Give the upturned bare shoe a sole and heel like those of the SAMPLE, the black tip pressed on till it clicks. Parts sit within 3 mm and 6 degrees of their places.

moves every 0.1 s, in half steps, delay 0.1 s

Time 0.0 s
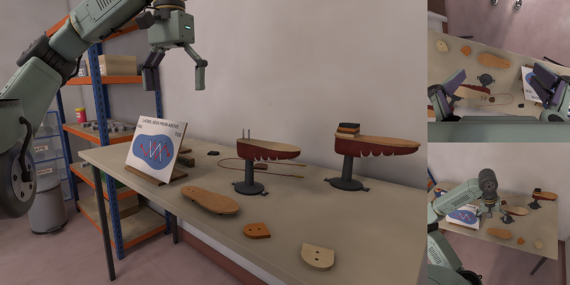C513 R478502383500600500414500550120e400484401

hold
B502501495
B508505481
B516509463
B522512448
B525513441
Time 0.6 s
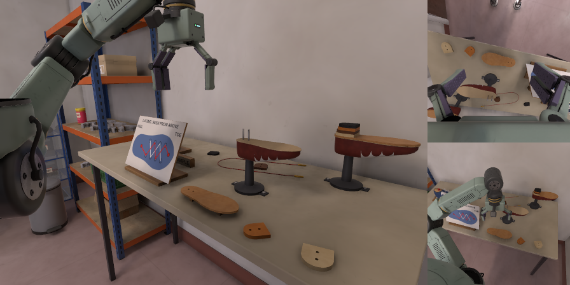C513 R485502382500600500417500556120e407484404

B525513442
B522511450
B515508465
B506504484
hold
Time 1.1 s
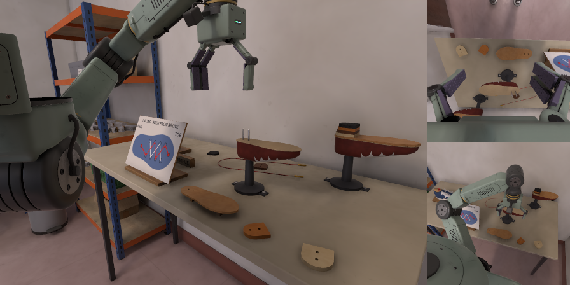C513 R503502376500600500429500570120e432484412

hold
hold
hold
hold
R487528516500490500460
R475558534500476500460
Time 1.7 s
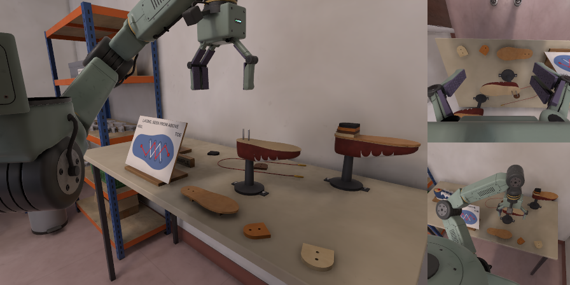C513 R503502376500600500428500570120e432484412

R469574547500452500460
R469574547500434500460
R471574543500426500461e421510492
R471572543500424500500
R468572544500422500500
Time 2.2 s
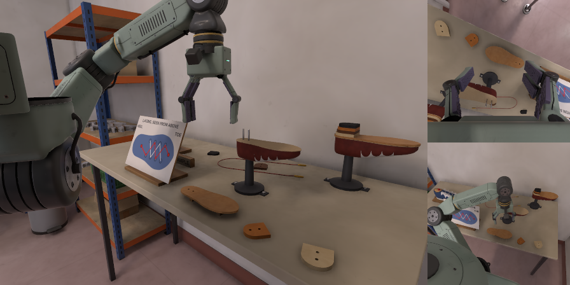C513 R496520386500600500405500532092e416490413

R468572544500424500500
R470574545500422500500
R471572543501424498500
R469574542501424498500
R468578544500428500500e459536497
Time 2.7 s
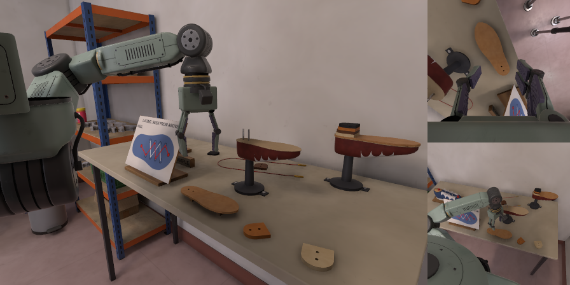C513 R488539398500600500407500462070e399493409

R473582540502448501500e468550506
R477584535502468501500
R484570521
R494550508500496500500
R500528500
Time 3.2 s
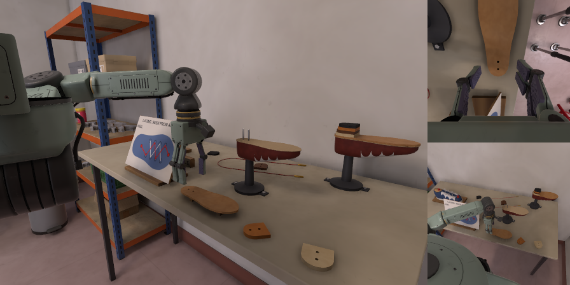C513 R481560407500600500431500428070e391502409

R500510500
hold
hold
R502518501
R504534502
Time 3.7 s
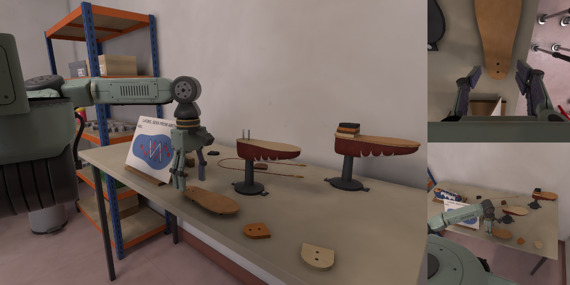C513 R481564408500600500431500428070e391504410

R502530501501502498500
R500516500
hold
R500504500
R500502500500500500475
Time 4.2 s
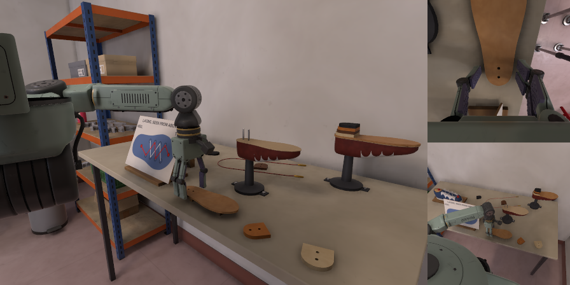C513 R481569408500600500430501428070e391507411

hold
hold
hold
hold
hold
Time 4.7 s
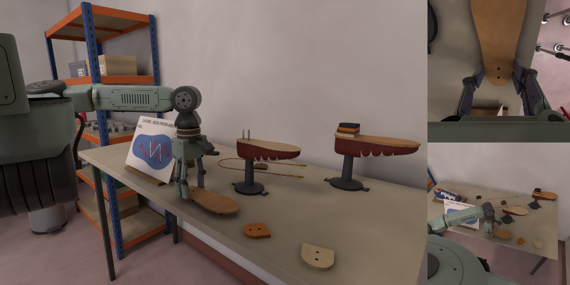C513 R481569408500600500430501428055e391507411

hold
hold
hold
hold
R504470500
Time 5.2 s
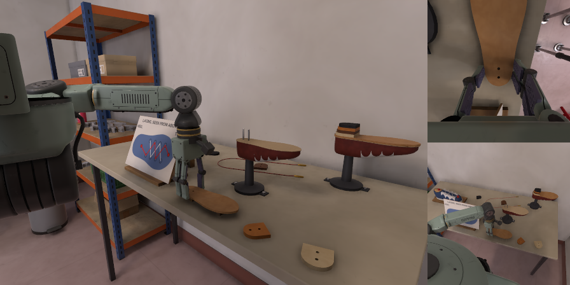C513 R481569408500600500430501428055e391507411

R509438500
R520414501
R533410501
R546406503
R550408503
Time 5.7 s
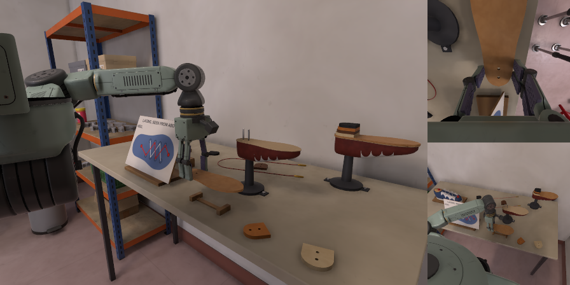C513 R485554408501600501430501428055e395499410

R553410503500502500500
R551414502
R548420503
R544428502
R533446501
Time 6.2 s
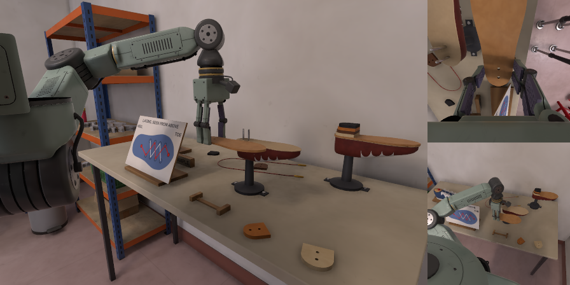C513 R499530409500600500429500429055e410488411

R524460501501502498500
R513478500
hold
hold
hold
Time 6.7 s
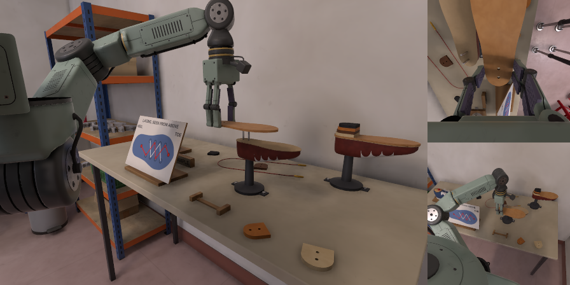C513 R504521409501600501429501430055e416484410

R520486513
R543472527e552500509
R555478533e568514517
R557494534e564518515
R554518535
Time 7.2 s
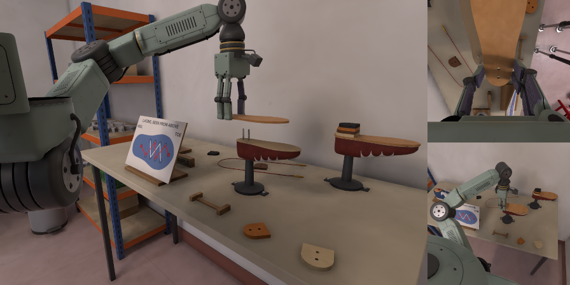C513 R513518414501600500429501430055e425485412

R549534532
R534542522
R517536511
R507522504
R502508501500500500500
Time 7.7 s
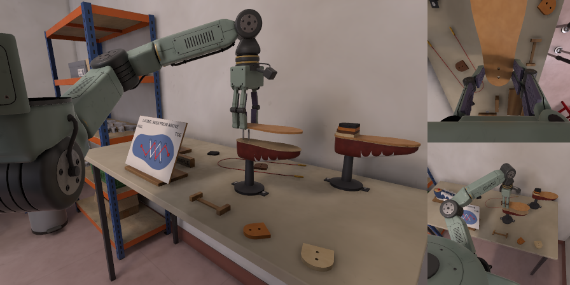C513 R522526420501600501429501430055e435490414

hold
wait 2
R500502500
R499506497
R499510497
R500512500
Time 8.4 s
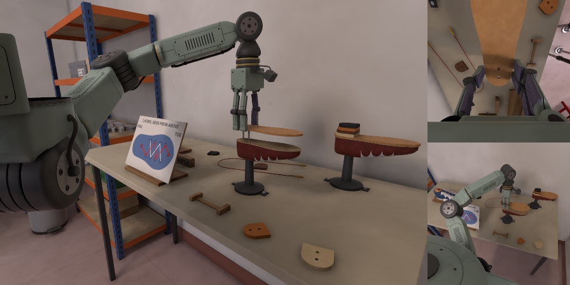C513 R522527420500600501429501430055e435490415

R500512500
R500514500
R500514500
R500512500
R500512500
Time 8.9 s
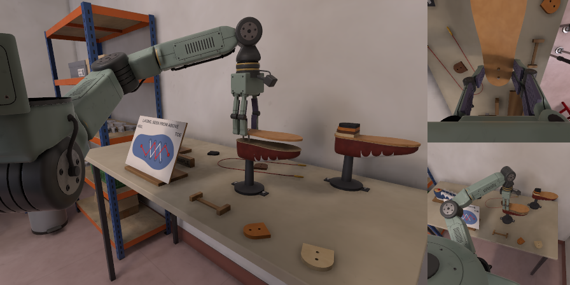C513 R522530420501600501429501430055e434492415

R500512500
R500512500
R500512500
R500512500
R500512500
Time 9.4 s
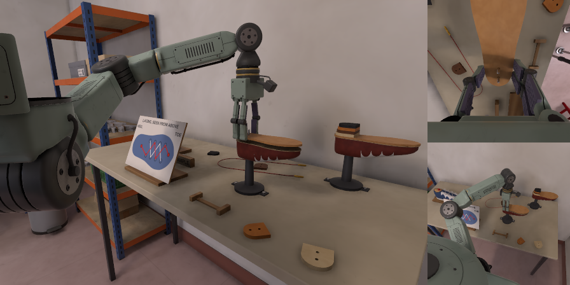C513 R522533420500600501429501430055e434493416

R500510500
R500510500
hold
hold
R500502500500500500510
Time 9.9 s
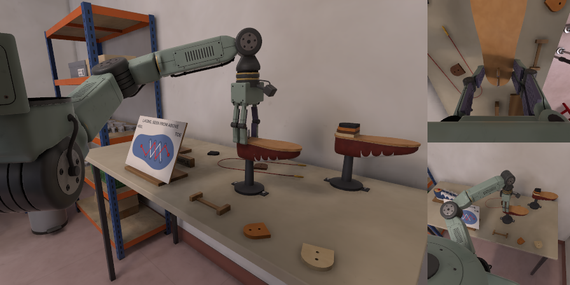C513 R522535420501600501429501430055e433494417

hold
hold
hold
hold
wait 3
R501496498500500500503
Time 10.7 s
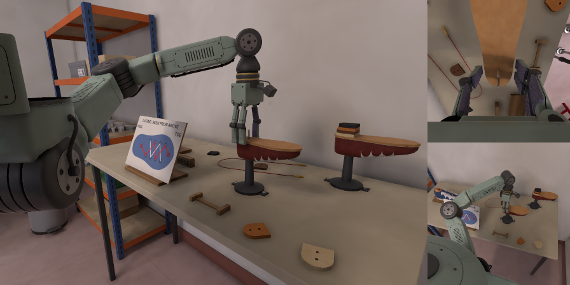C513 R522536420501600500429501430065e433494417

R501472494
R503448486
R511444461500496500500
R521458434500490500500
R528474411500472500500
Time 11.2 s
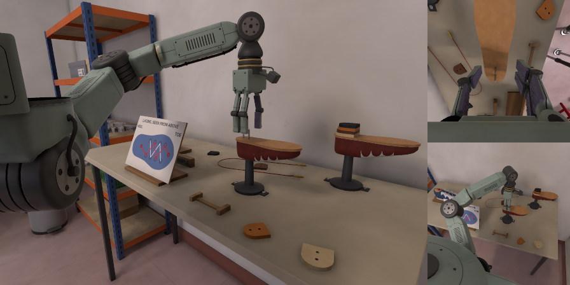C513 R523526414501600500430501428068e435490415

R528488402500452500500e538484488
R530496398499436502500e544490489
R530500403497428501500e547498493
R530504403498422499500e551502493
R528510402500422500500e553508494
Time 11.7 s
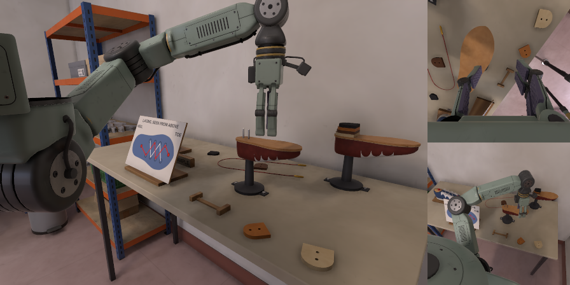C513 R531524389500600501474501404068e445485411

R527522404500422500500e557514494
R527532408498424499500e553510489
R526546419498424499500e551518493
R524558424498422499500e556532496
R522568432498424499500e550536499
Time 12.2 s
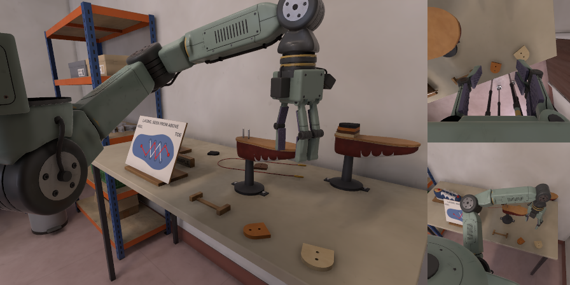C513 R538532365500600501543501410068e460488408

R518576439498426499500e542526493
R517582441500430500500e545538496
R516588443501440498500e546542494
R515590449499458497500
R511586461498478499500
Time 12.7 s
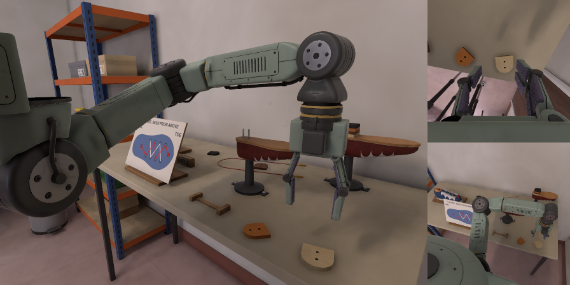C513 R543554349500600501586501450068e473497407

R507568479498492499500
R503552490
R500526500
hold
hold
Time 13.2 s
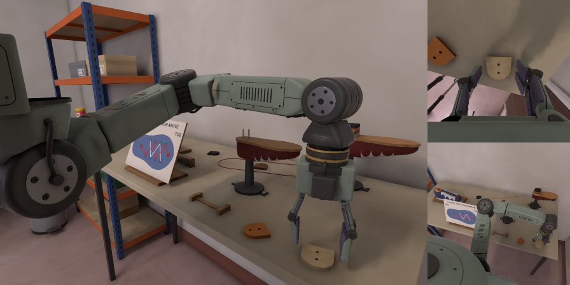C513 R544567344500600500589500455068e478503406

hold
R502514501
R502526501500498500500
R502526501
R500516500
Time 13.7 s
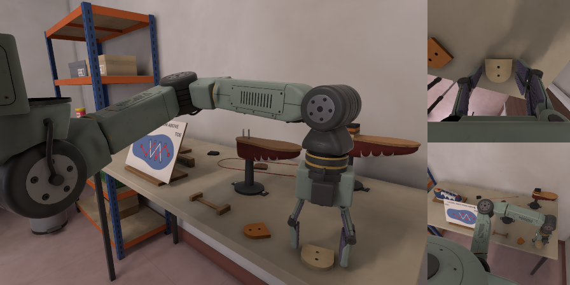C513 R544571345500600500590500456068e478504406

hold
hold
hold
R502500501500500500476
hold
hold
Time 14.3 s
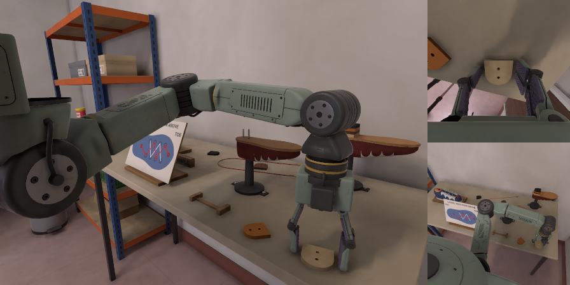C513 R544572345500600500590500456067e478505407

hold
hold
hold
hold
hold
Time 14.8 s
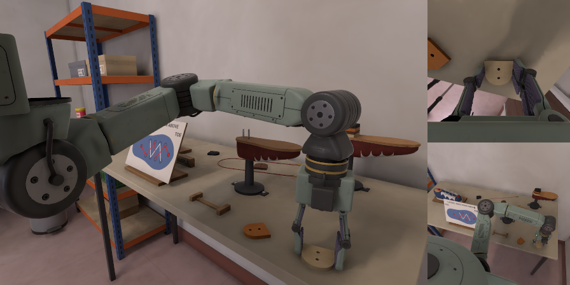C513 R544572345500600500590500456053e478505407

hold
hold
R496464507
R493430517500502500500
R488408536500514500500
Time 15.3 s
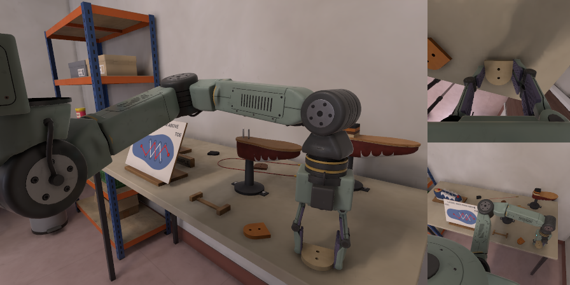C513 R544570345500600500590500456053e478504407

R483408554500528500500e459478515
R481412567501548503500e456490520
R479418570501566503500
R478422572502576501500
R478424572500580500500
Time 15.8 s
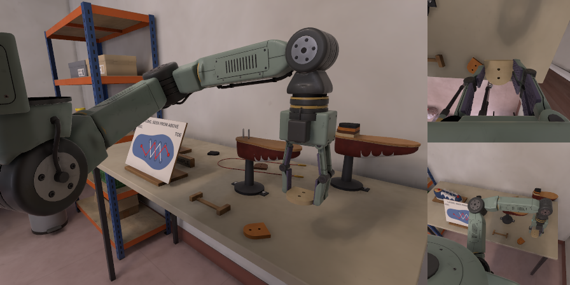C513 R540546359500600500570500429053e467499411

R478426577502580501500e465494511
R478430577501580503500e461480507
R476438580502580501500e455474504
R474448585502580501500e451476504
R472460593502580501500e452486506
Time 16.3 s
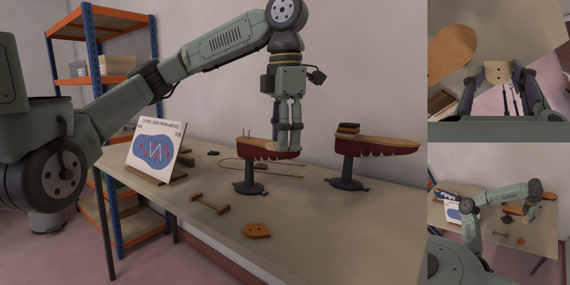C513 R534527379500600500506500400053e456496414

R470472597502578501500e452490506
R469486603500576500500e452492506
R469494603500570500500e454498506
R471502600502552501500e464508508
R474510590502534501500e468504506
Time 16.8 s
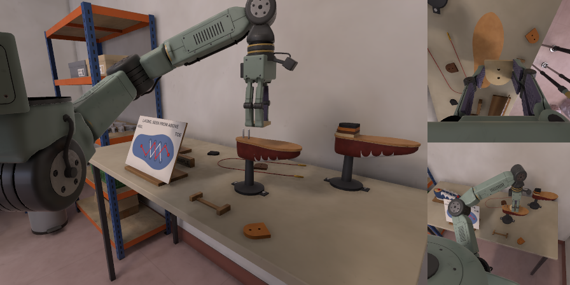C513 R526521405500600499441500419053e443493415

R481520562502516501500e471490499
R490524537e478496500
R495518518e488502501
hold
hold
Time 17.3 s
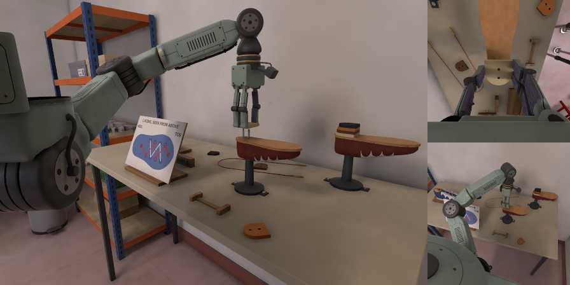C513 R522525420500600500429500429053e437494416

hold
R501500498
R502502496
R502504496
R502508496
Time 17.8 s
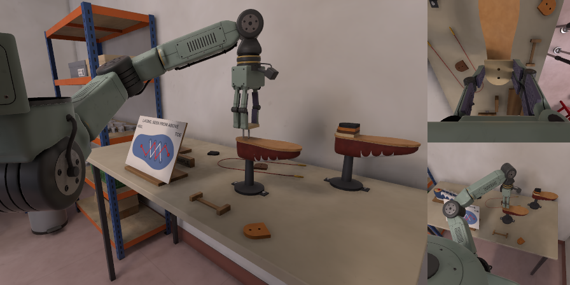C513 R522525419500600500429500429053e437494416

R501510498
R500512500
R499512502
R499516502
R501518498
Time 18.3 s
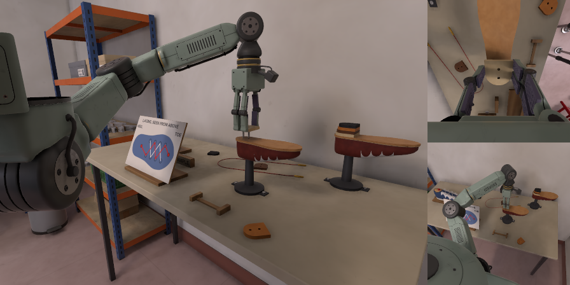C513 R522527419500600501429500429053e437494416

R501512498
R501510498
R501512498
R501512498
R501512498
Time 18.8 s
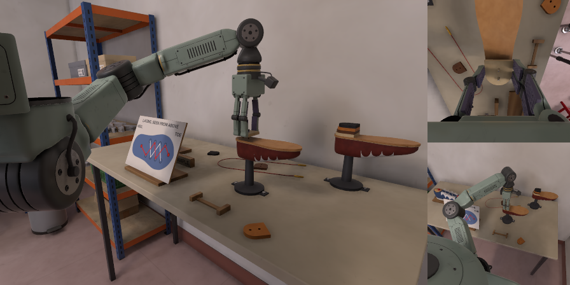C513 R522531419500600501429500429053e436496417

R501512498
R501510498
R501510498
hold
hold
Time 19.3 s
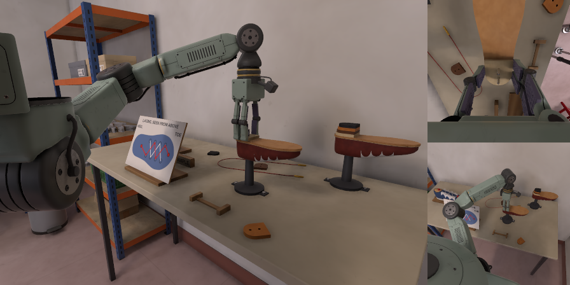C513 R522533419500600500429500429053e436497418

R501502498
hold
R500500500
hold
hold
hold
R500500500500500500510
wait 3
R500498500
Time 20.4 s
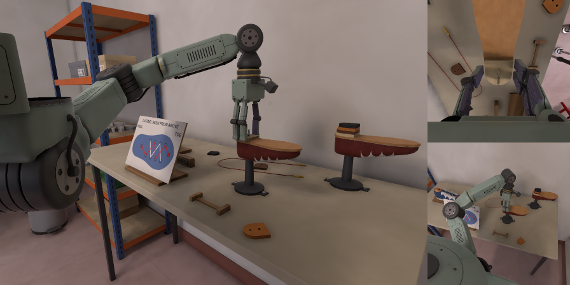C513 R522533419500600500429500429063e436498418

R502474501
R503444504
R508430520500492500500
R515436540500480500500
R524454558500460500500
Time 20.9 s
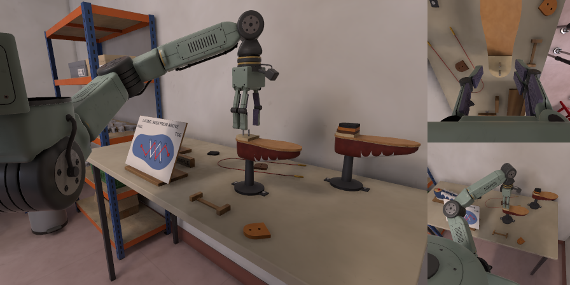C513 R523524421500600500431500428063e438493416

R528474567500440500500
R529500569502428501500
R527520566503426499500
R522536557503426499500
R521548551503424499500
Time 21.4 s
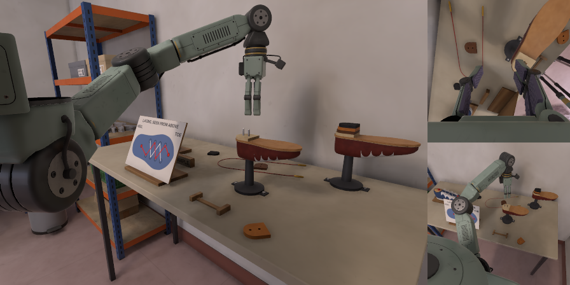C513 R530519437500600499475499403063e449489412

R519556546503426499500
R516562542501426498500
R515564540501426498500
R516564538500426500500
R516562535500426500500
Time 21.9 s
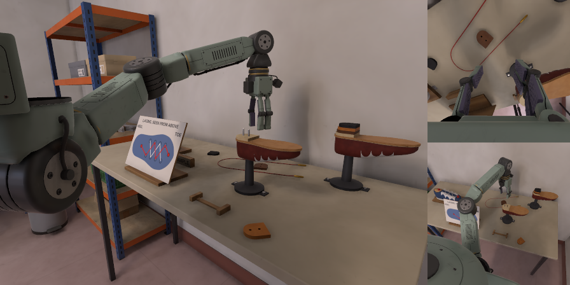C513 R535533449500600500542500409063e455495414

R514564534502426501500
R515568537503428499500
R515574537503430499500
R515582537501446498500
R514580530501470498500
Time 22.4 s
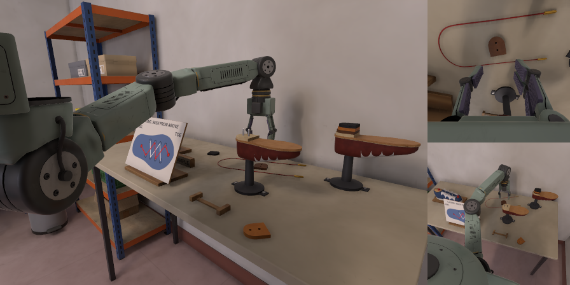C513 R538551459500600500589500455063e461503415

R510572521500486500500
R504552509
R501530503
hold
R500500500
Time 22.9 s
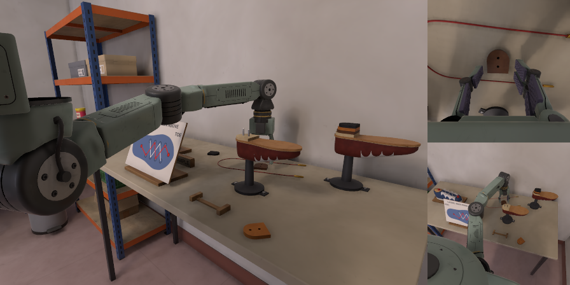C513 R541567463500600500595500468063e464512415

hold
hold
R500510504500502500500
R499524506
R499528506500502500500
R499520502
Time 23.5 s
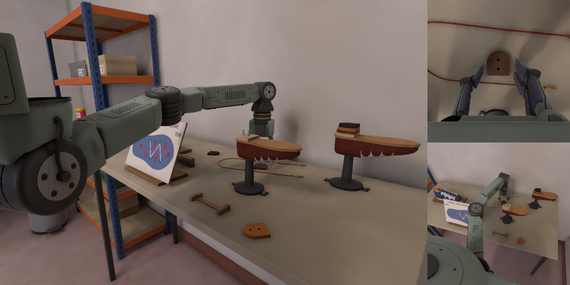C513 R541569464500600500595500467063e464513416

R500508500
hold
R500500500500500500476
hold
hold
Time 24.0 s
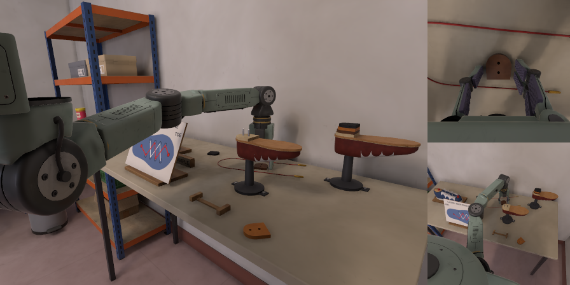C513 R541572464500600500594500467063e464514416

hold
hold
hold
hold
hold
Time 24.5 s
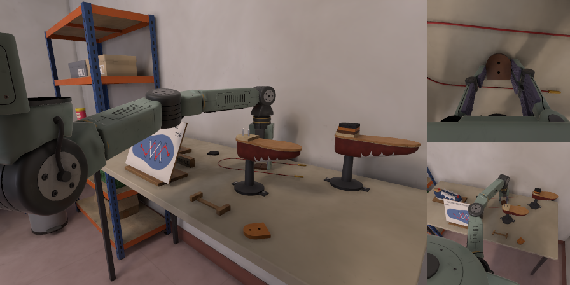C513 R540572464500600500594500467049e464514416

hold
hold
R497466496
R496430491500498500500
R490406477500488500500
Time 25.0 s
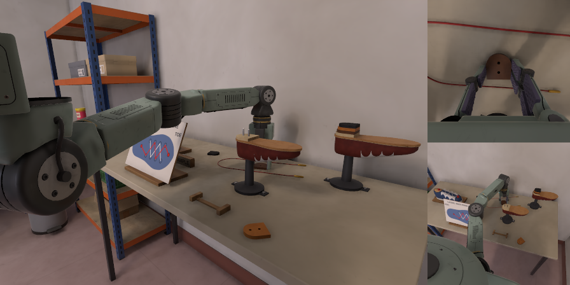C513 R540570464500600500594500467049e464513416

R485402463500474500500
R481402454500458500500
R479402449498444499500
R478404446497436501500
R477404441497432501500
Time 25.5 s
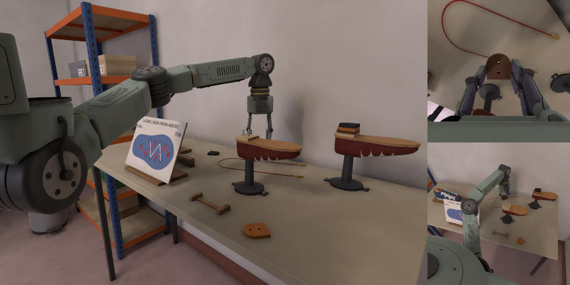C513 R536544455501600501600499495049e456498415

R473412434499432502500
R470420428497432501500e458452485
R467442420497436501500e454472494
R463462411497438501500e446490504
R463484411497454501500e448498505
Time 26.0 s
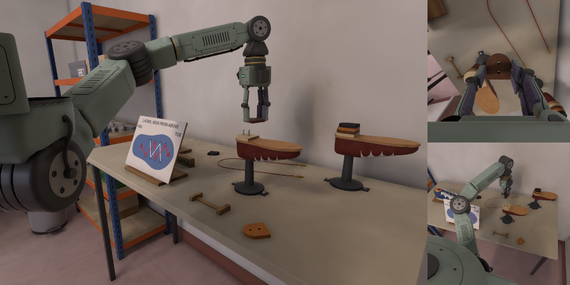C513 R529523437501600501585499552049e445485411

R468502423497472501500e456496502
R478520446497488501500
R489526469
R496522487
hold
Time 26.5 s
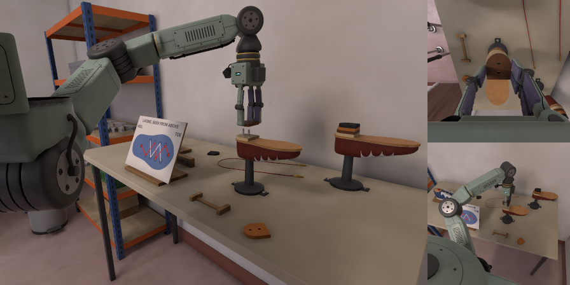C513 R522524420500600501571499570049e434484412

hold
hold
R500502500
R498506499
R498508499
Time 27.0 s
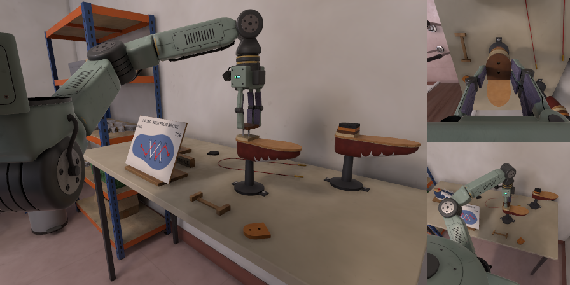C513 R522525420500600500571500570049e434485412

R500510500
R500510500
R500512500
R499512497
R499510497
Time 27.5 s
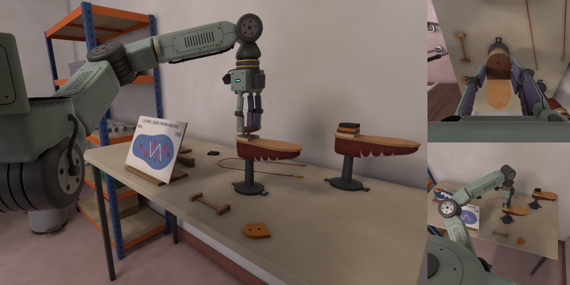C513 R522528420500600500571500571049e434486413

R499512497
R498512499
R498512499
R498510499
R498508499
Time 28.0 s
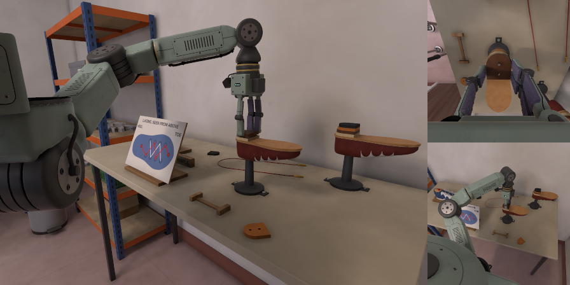C513 R522530420500600500571500571049e433487413

hold
hold
R499502497
hold
R499502497500500500510
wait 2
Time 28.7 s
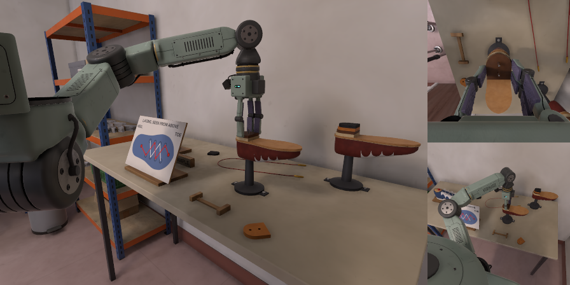C513 R522531420500600500571499571051e433487413

hold
hold
hold
R499482497
R499450488e508486493
R500424469500512500500e513494496
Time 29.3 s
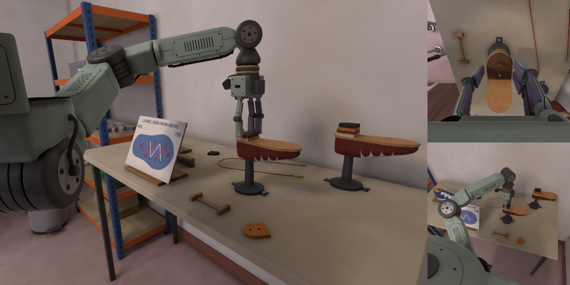C513 R522530419500600500571500571059e433487413

R500418444500532500500e521492495
R498430427499552502500e520490492
R497452419499566502500e518494496
R499478419500574500500
R499500416500580500500
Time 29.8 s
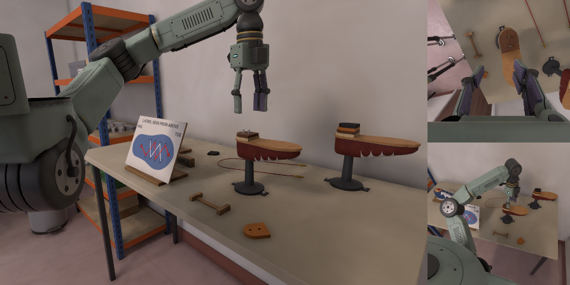C513 R521512405500600500590500544059e437484411

R499524420499580502500e512514506
R497544431499578502500e514526512
R498558443499576502500e517544520
R500568448500578500500
R500574453500578500500e515548519
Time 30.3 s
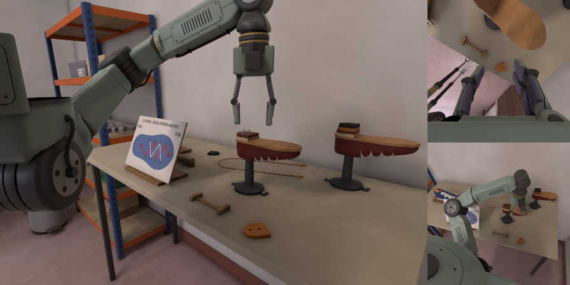C513 R521519386500600501597500474059e441490414

R499574459499576502500e512542515
R499576459499578502500e504524509
R499576459498578499500e507528508
R498578461498576499500e512540511
R499586459500574500500e514530507
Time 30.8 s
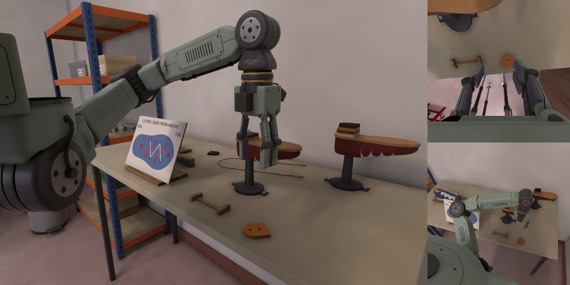C513 R520539374500600501556501417059e444500418

R499592459500560500500e515528506
R499590463500538500500e517534507
R499580475498518499500
R498566486
R498540495
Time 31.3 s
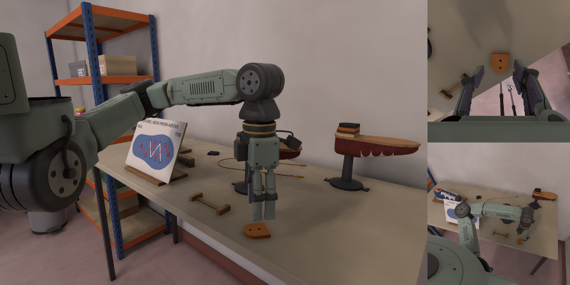C513 R520562365500600501514501401059e449509419

R499516497
hold
hold
hold
R503512504
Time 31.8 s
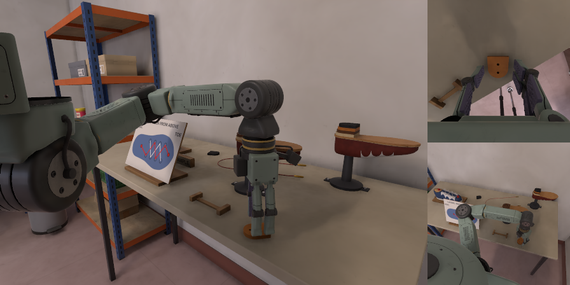C513 R520567364500600500514500401059e449511420

R504524505
R503524504
R502514501
R500506500
hold
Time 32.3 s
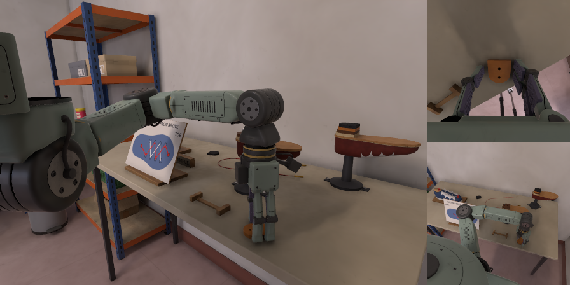C513 R521572365500600500514500401059e449513420

hold
R500500500500500500476
hold
hold
hold
hold
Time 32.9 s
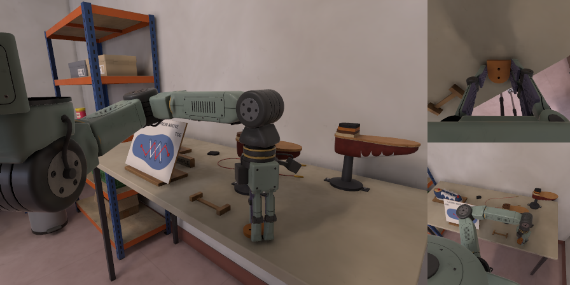C513 R521572365500600500514500401045e449513420

hold
hold
hold
hold
hold
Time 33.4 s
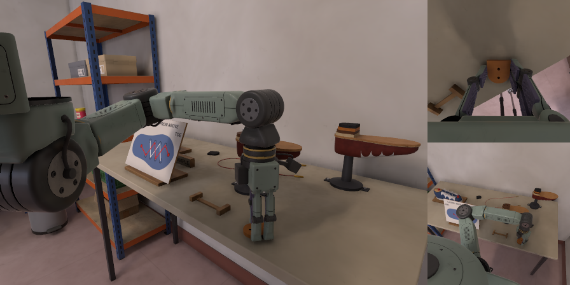C513 R521572365500600500514500401044e449513420

R501470503
R500436509
R500412522500506500500
R499406536500516500500
R501404546502528501500
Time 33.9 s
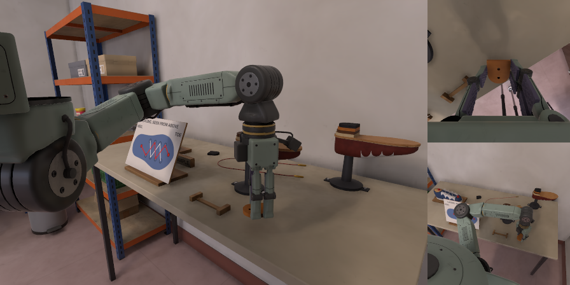C513 R521558368501600500511500401044e448508420

R501408550501538503500e481464493
R502412553501544503500e479454489
R501410559500548500500
R502416562500548500500e485466490
R502422571502548501500e484462487
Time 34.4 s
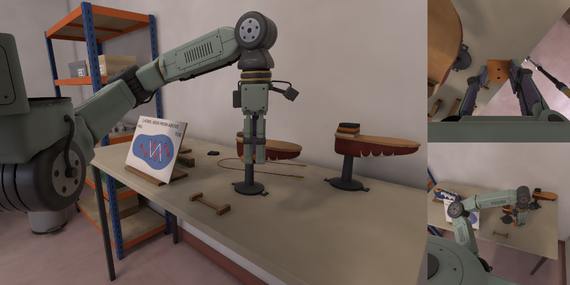C513 R521534381501600499474500403044e442499418

R503434581502546501500e488476492
R502448591501548498500e488482494
R503472598500544500500e488488496
R503486603503540499500e493500501
R503502594503530499500e497512505
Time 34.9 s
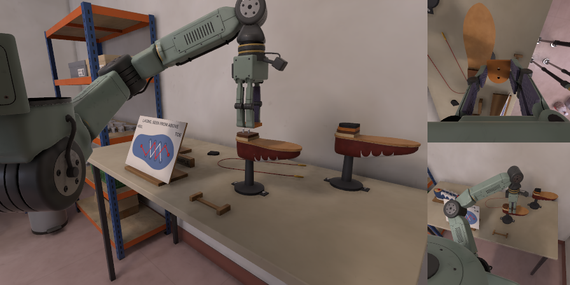C513 R522520404500600499438499422044e439493416

R501512580503518499500e495502502
R502520553e488490496
R502524530e489494499
R501520512e495500502
R500510504
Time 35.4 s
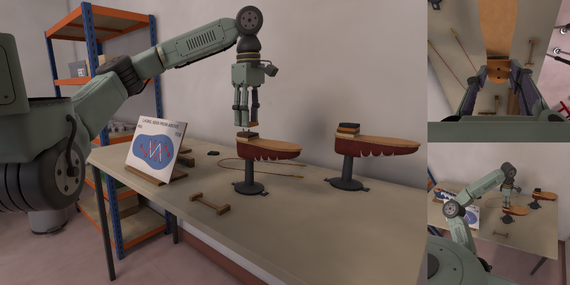C513 R522524419501600500429500429044e437493416

hold
hold
hold
R500504500
R503508499
R503510499
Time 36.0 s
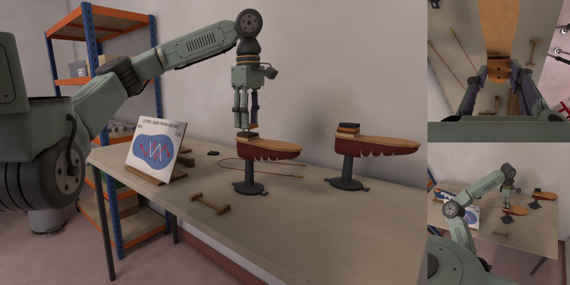C513 R522525419501600500429501429044e437494416

R500510500
R500510500
R500512500
R500512500
R500512500
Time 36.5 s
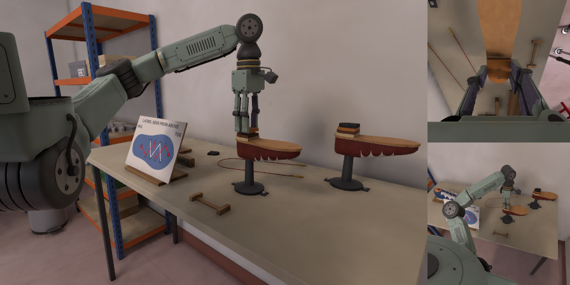C513 R522528419501600500429501429044e436495417

hold
hold
hold
R501502498500500500510
hold
hold
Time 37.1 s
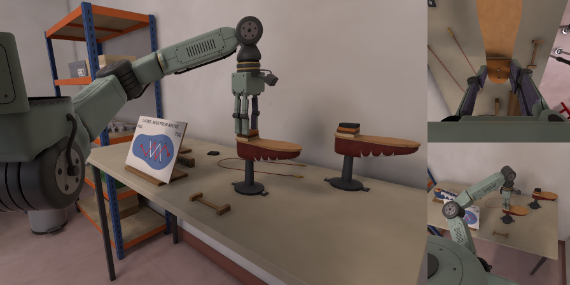C513 R522529419501600500429501429046e436496417

hold
hold
hold
R499484502
R499454502
R498436499
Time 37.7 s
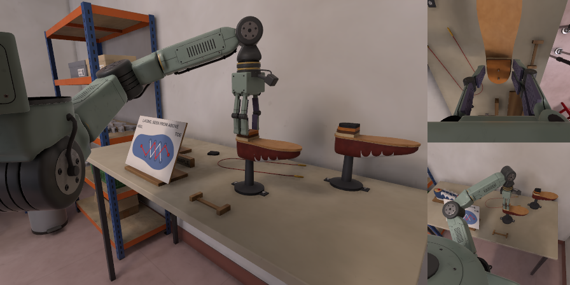C513 R522528419501600500429501429054e436495417

R501438498
R500458500
R500480500
hold
hold
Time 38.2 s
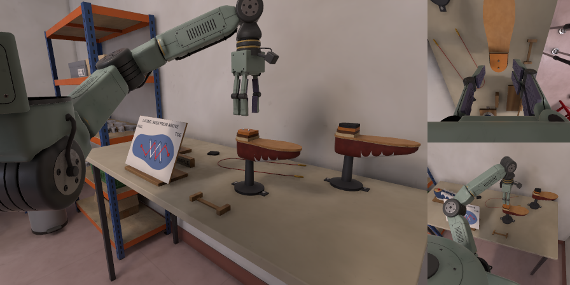C513 R522516419501600500429501429054e439489414

hold
B501501500
B503505500
B505510500
B508516500
B511521500
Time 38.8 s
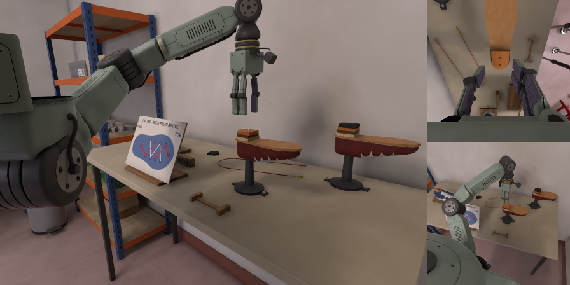C513 R521516422501600500429501429054e438489416

B514526500
R500502500499500502500 B517530501
R500500500 B519534501
B520537500
B522540500
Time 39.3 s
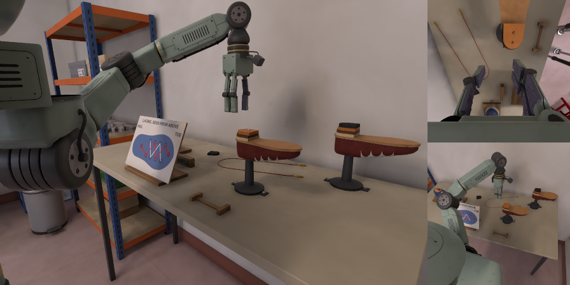C513 R516516439500600500429500429054e434489431

B523542501
B524543501
B524544500
B524544500
B523543500
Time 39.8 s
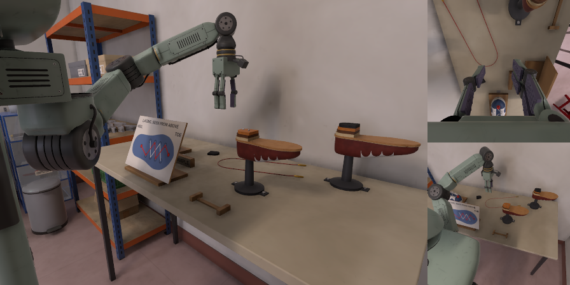C513 R508516464500600500429500429054e426489456

B523542501
B522540501
B520537501
B518533500
B516530500
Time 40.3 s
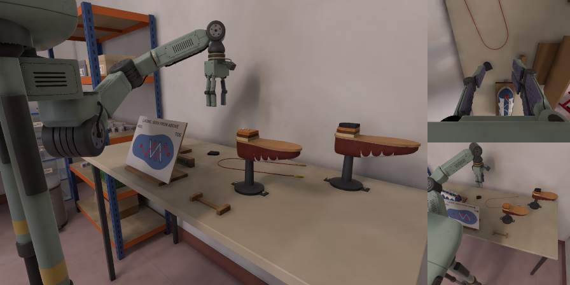C513 R501516487500600500430500429054e418489479

B514526500
B512522500
B509516500
B506511500
hold
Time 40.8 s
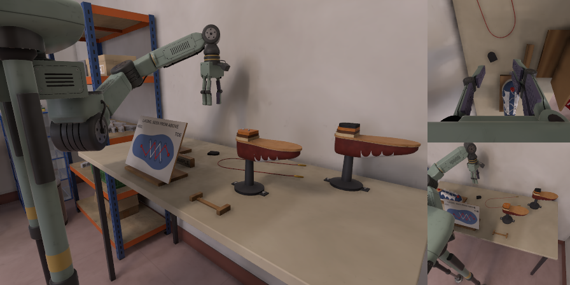C513 R497516500500600500430500429054e414489493

hold
R501500498
hold
hold
hold
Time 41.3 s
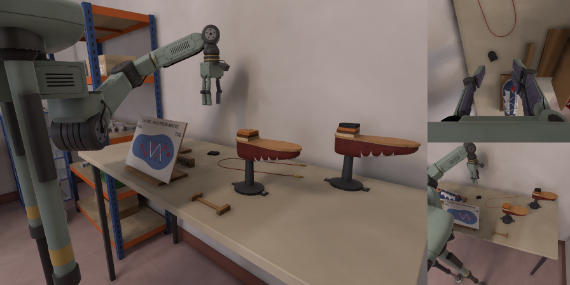C513 R497516500500600500430500429054e414489495

hold
R501528507500512500509
R499556515500526500500
R499572520500544500500
R499574520500558500500e485536515
R500572518500566500500e485524510
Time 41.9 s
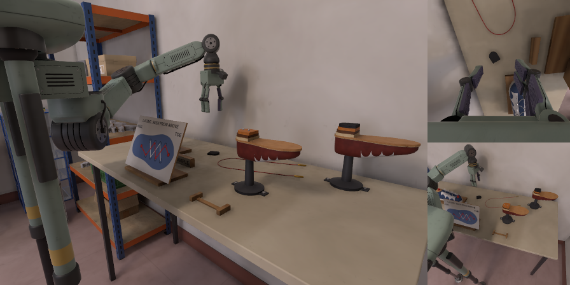C513 R496525503500600500418500443063e412495498

R500572518500568500500e487532511
R500574518500570500500e491540513
R500574518500568500500e489526508
R500574518500566500500e487522507
R497576519500564500500
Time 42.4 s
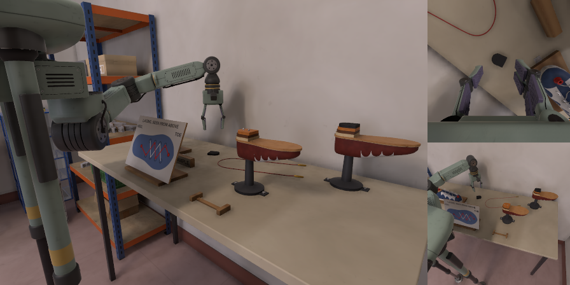C513 R497545508500600500400500500063e409503500

R499576515500544500500
R500576513500524500500
R501562507500510500500
R501546503
R500524500
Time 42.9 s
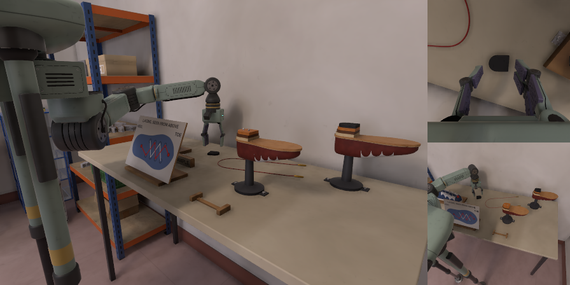C513 R496564512499600500406499535063e407513503

hold
hold
hold
R500514500
R499526502
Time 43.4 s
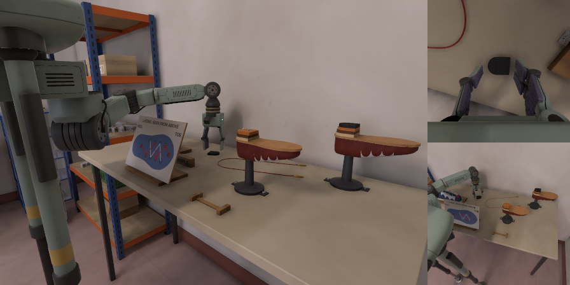C513 R496567512500600500406500535063e407514503

R499526502
R500516500
hold
hold
R500500500501502498475
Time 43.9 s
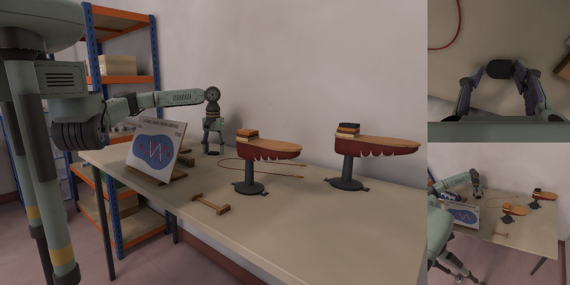C513 R496572512499600500406499534063e407517503

hold
R500500500500500500500
hold
hold
hold
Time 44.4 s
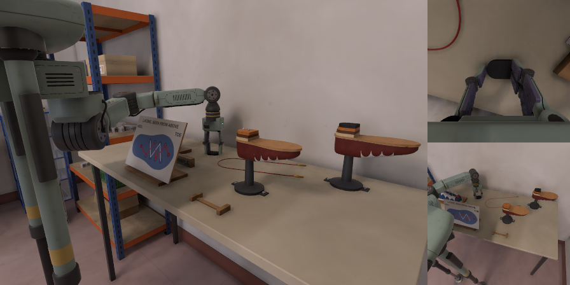C513 R496572512500600500406500535048e407517503

hold
hold
hold
R500502500500500500490
hold
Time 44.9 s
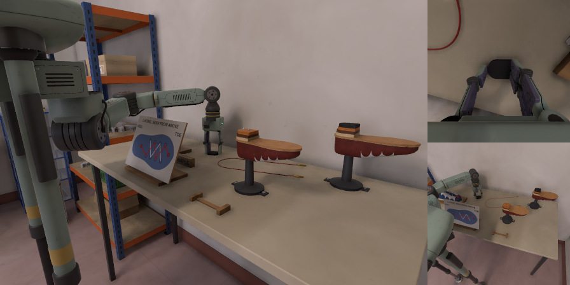C513 R496571512500600500406500535045e407517503

hold
hold
hold
R501470494
R505438482500498500500
R513418457500488500500
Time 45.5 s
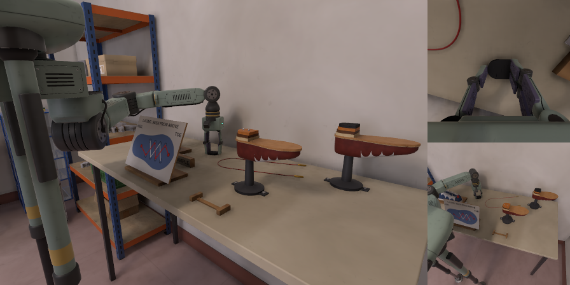C513 R496570511500600500406500535044e406516503

R518422435500474500500
R521430425500454500500
R521438425499434502500
R520444427497424501500
R520450432498424499500
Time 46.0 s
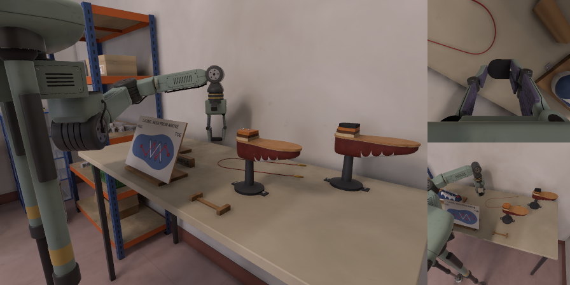C513 R501550496500600501400500504044e412503500

R519452433498422499500
R519452433500422500500
R518454435500422500500e530466482
R518454435500422500500e532474483
R518456435498422499500e536486487
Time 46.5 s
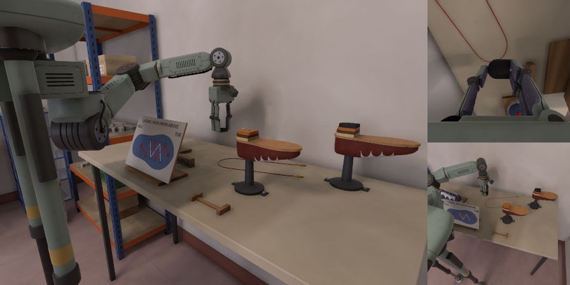C513 R506537478500600501422500438044e418491495

R519452433500420500500e540484485
R519456433500422500500e544490485
R520462432500422500500e542482479
R520468427500422500500e545486479
R521470425500422500500e550492479
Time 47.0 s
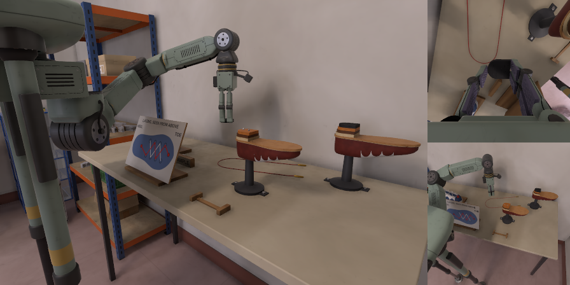C513 R511526460500600500481500402044e428487491

R522478424498424499500e548492478
R521484421498422499500e553496476
R522492415500424500500e553492472
R527496406500428500500e563498466
R527502406500446500500e561496462
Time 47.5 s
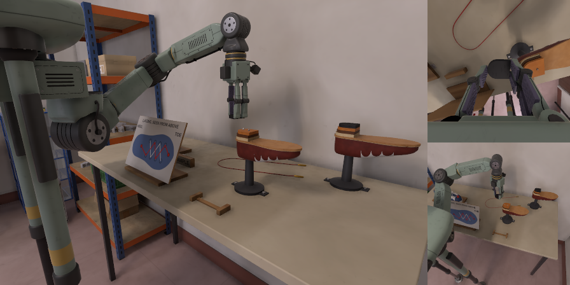C513 R516521439500600500548500412044e442484484

R525510414498466499500e561508466
R516518439498484499500e548522482
R511526463e532526494
R504518484e513516500
R502506496
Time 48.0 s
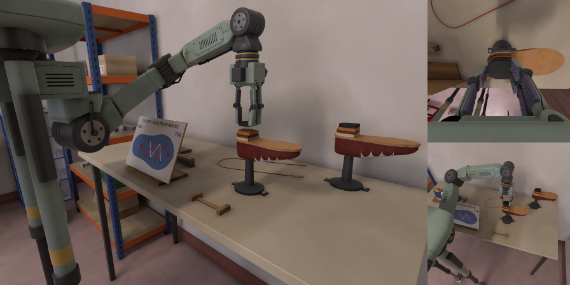C513 R521524421499600500571500429045e456487477

hold
hold
R498502504
R498504504
R498506504
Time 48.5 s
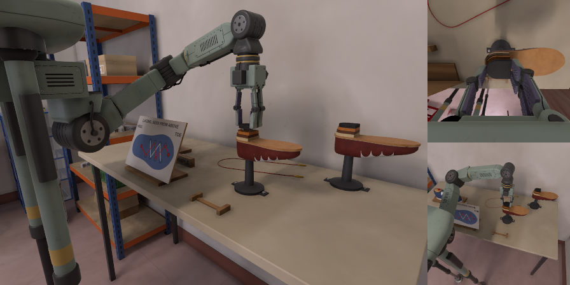C513 R522525420500600500571500429048e456488477

R499508502
R500510500
R500512500
R500512500
R500518500
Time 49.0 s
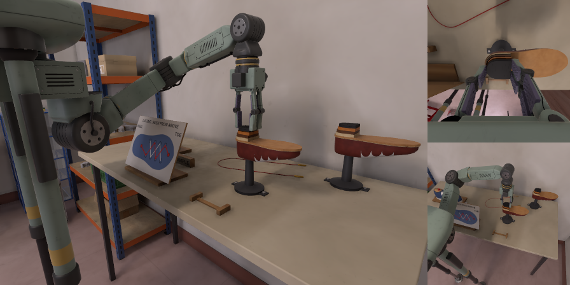C513 R521526421500600500571500429048e456488478

R500524500
R500526500
R499526502500500500500
hold
R499518502
R499510502
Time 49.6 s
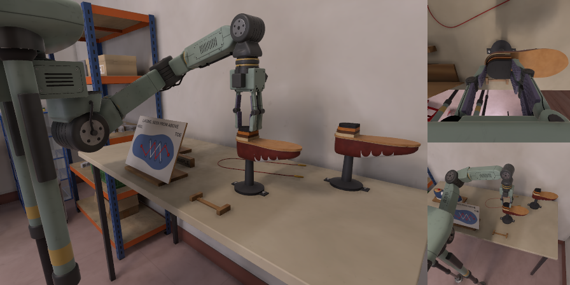C513 R521527420500600500571500429048e456488478

R499504502
R499498502
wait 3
R499498502500500500510
hold
hold
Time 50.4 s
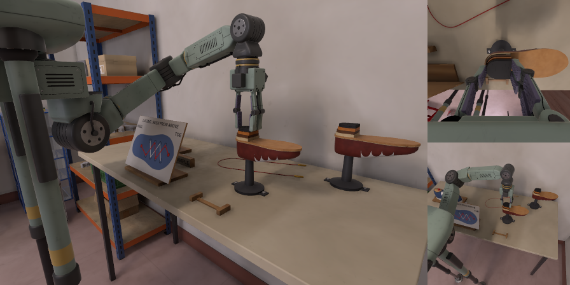C513 R521527421500600500571500429049e455488478

hold
R500486500500500500540
R498460499500500500540
R488440498500500500538
R472438497
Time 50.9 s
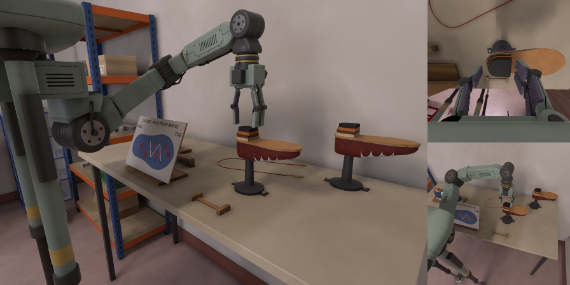C513 R521523421500600500571500429069e455487477

R452444497
R438454497
R437468496e465488515
R443478497e472494515
R462488498
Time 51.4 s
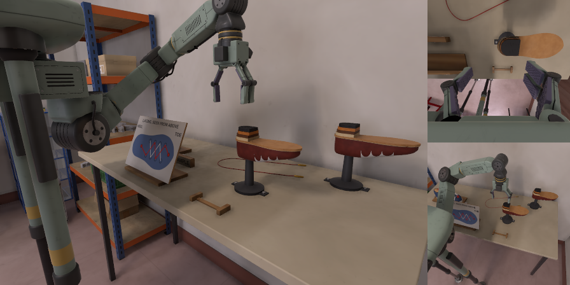C513 R509509420501600500571500429100e447480478

hold
hold
hold
R500500500
hold
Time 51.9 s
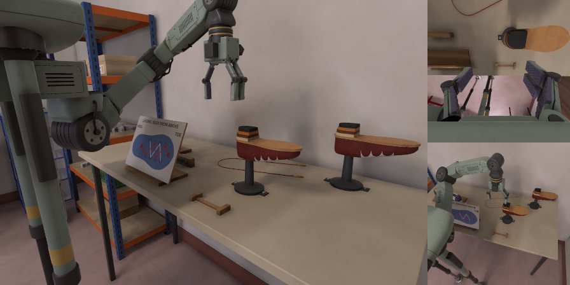C513 R504508420500600500571500429100e445480480

hold
hold
hold
hold
hold
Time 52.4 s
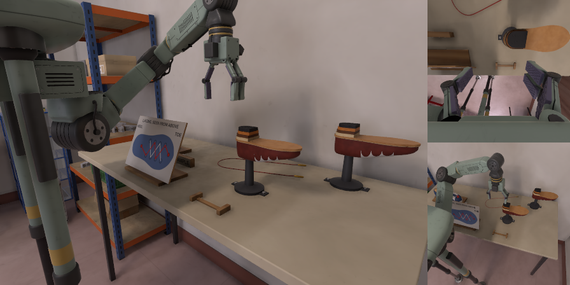C513 R504508420500600500571500429100e445480480

hold
hold
hold
hold
hold
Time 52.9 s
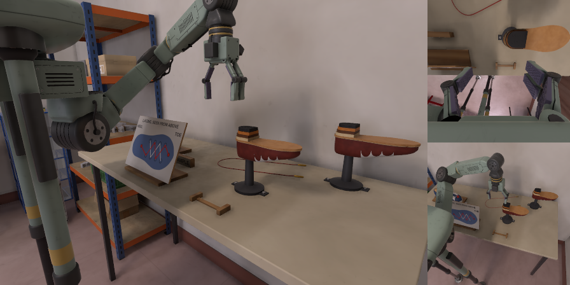C513 R504508420500600500571500429100e445480480

done
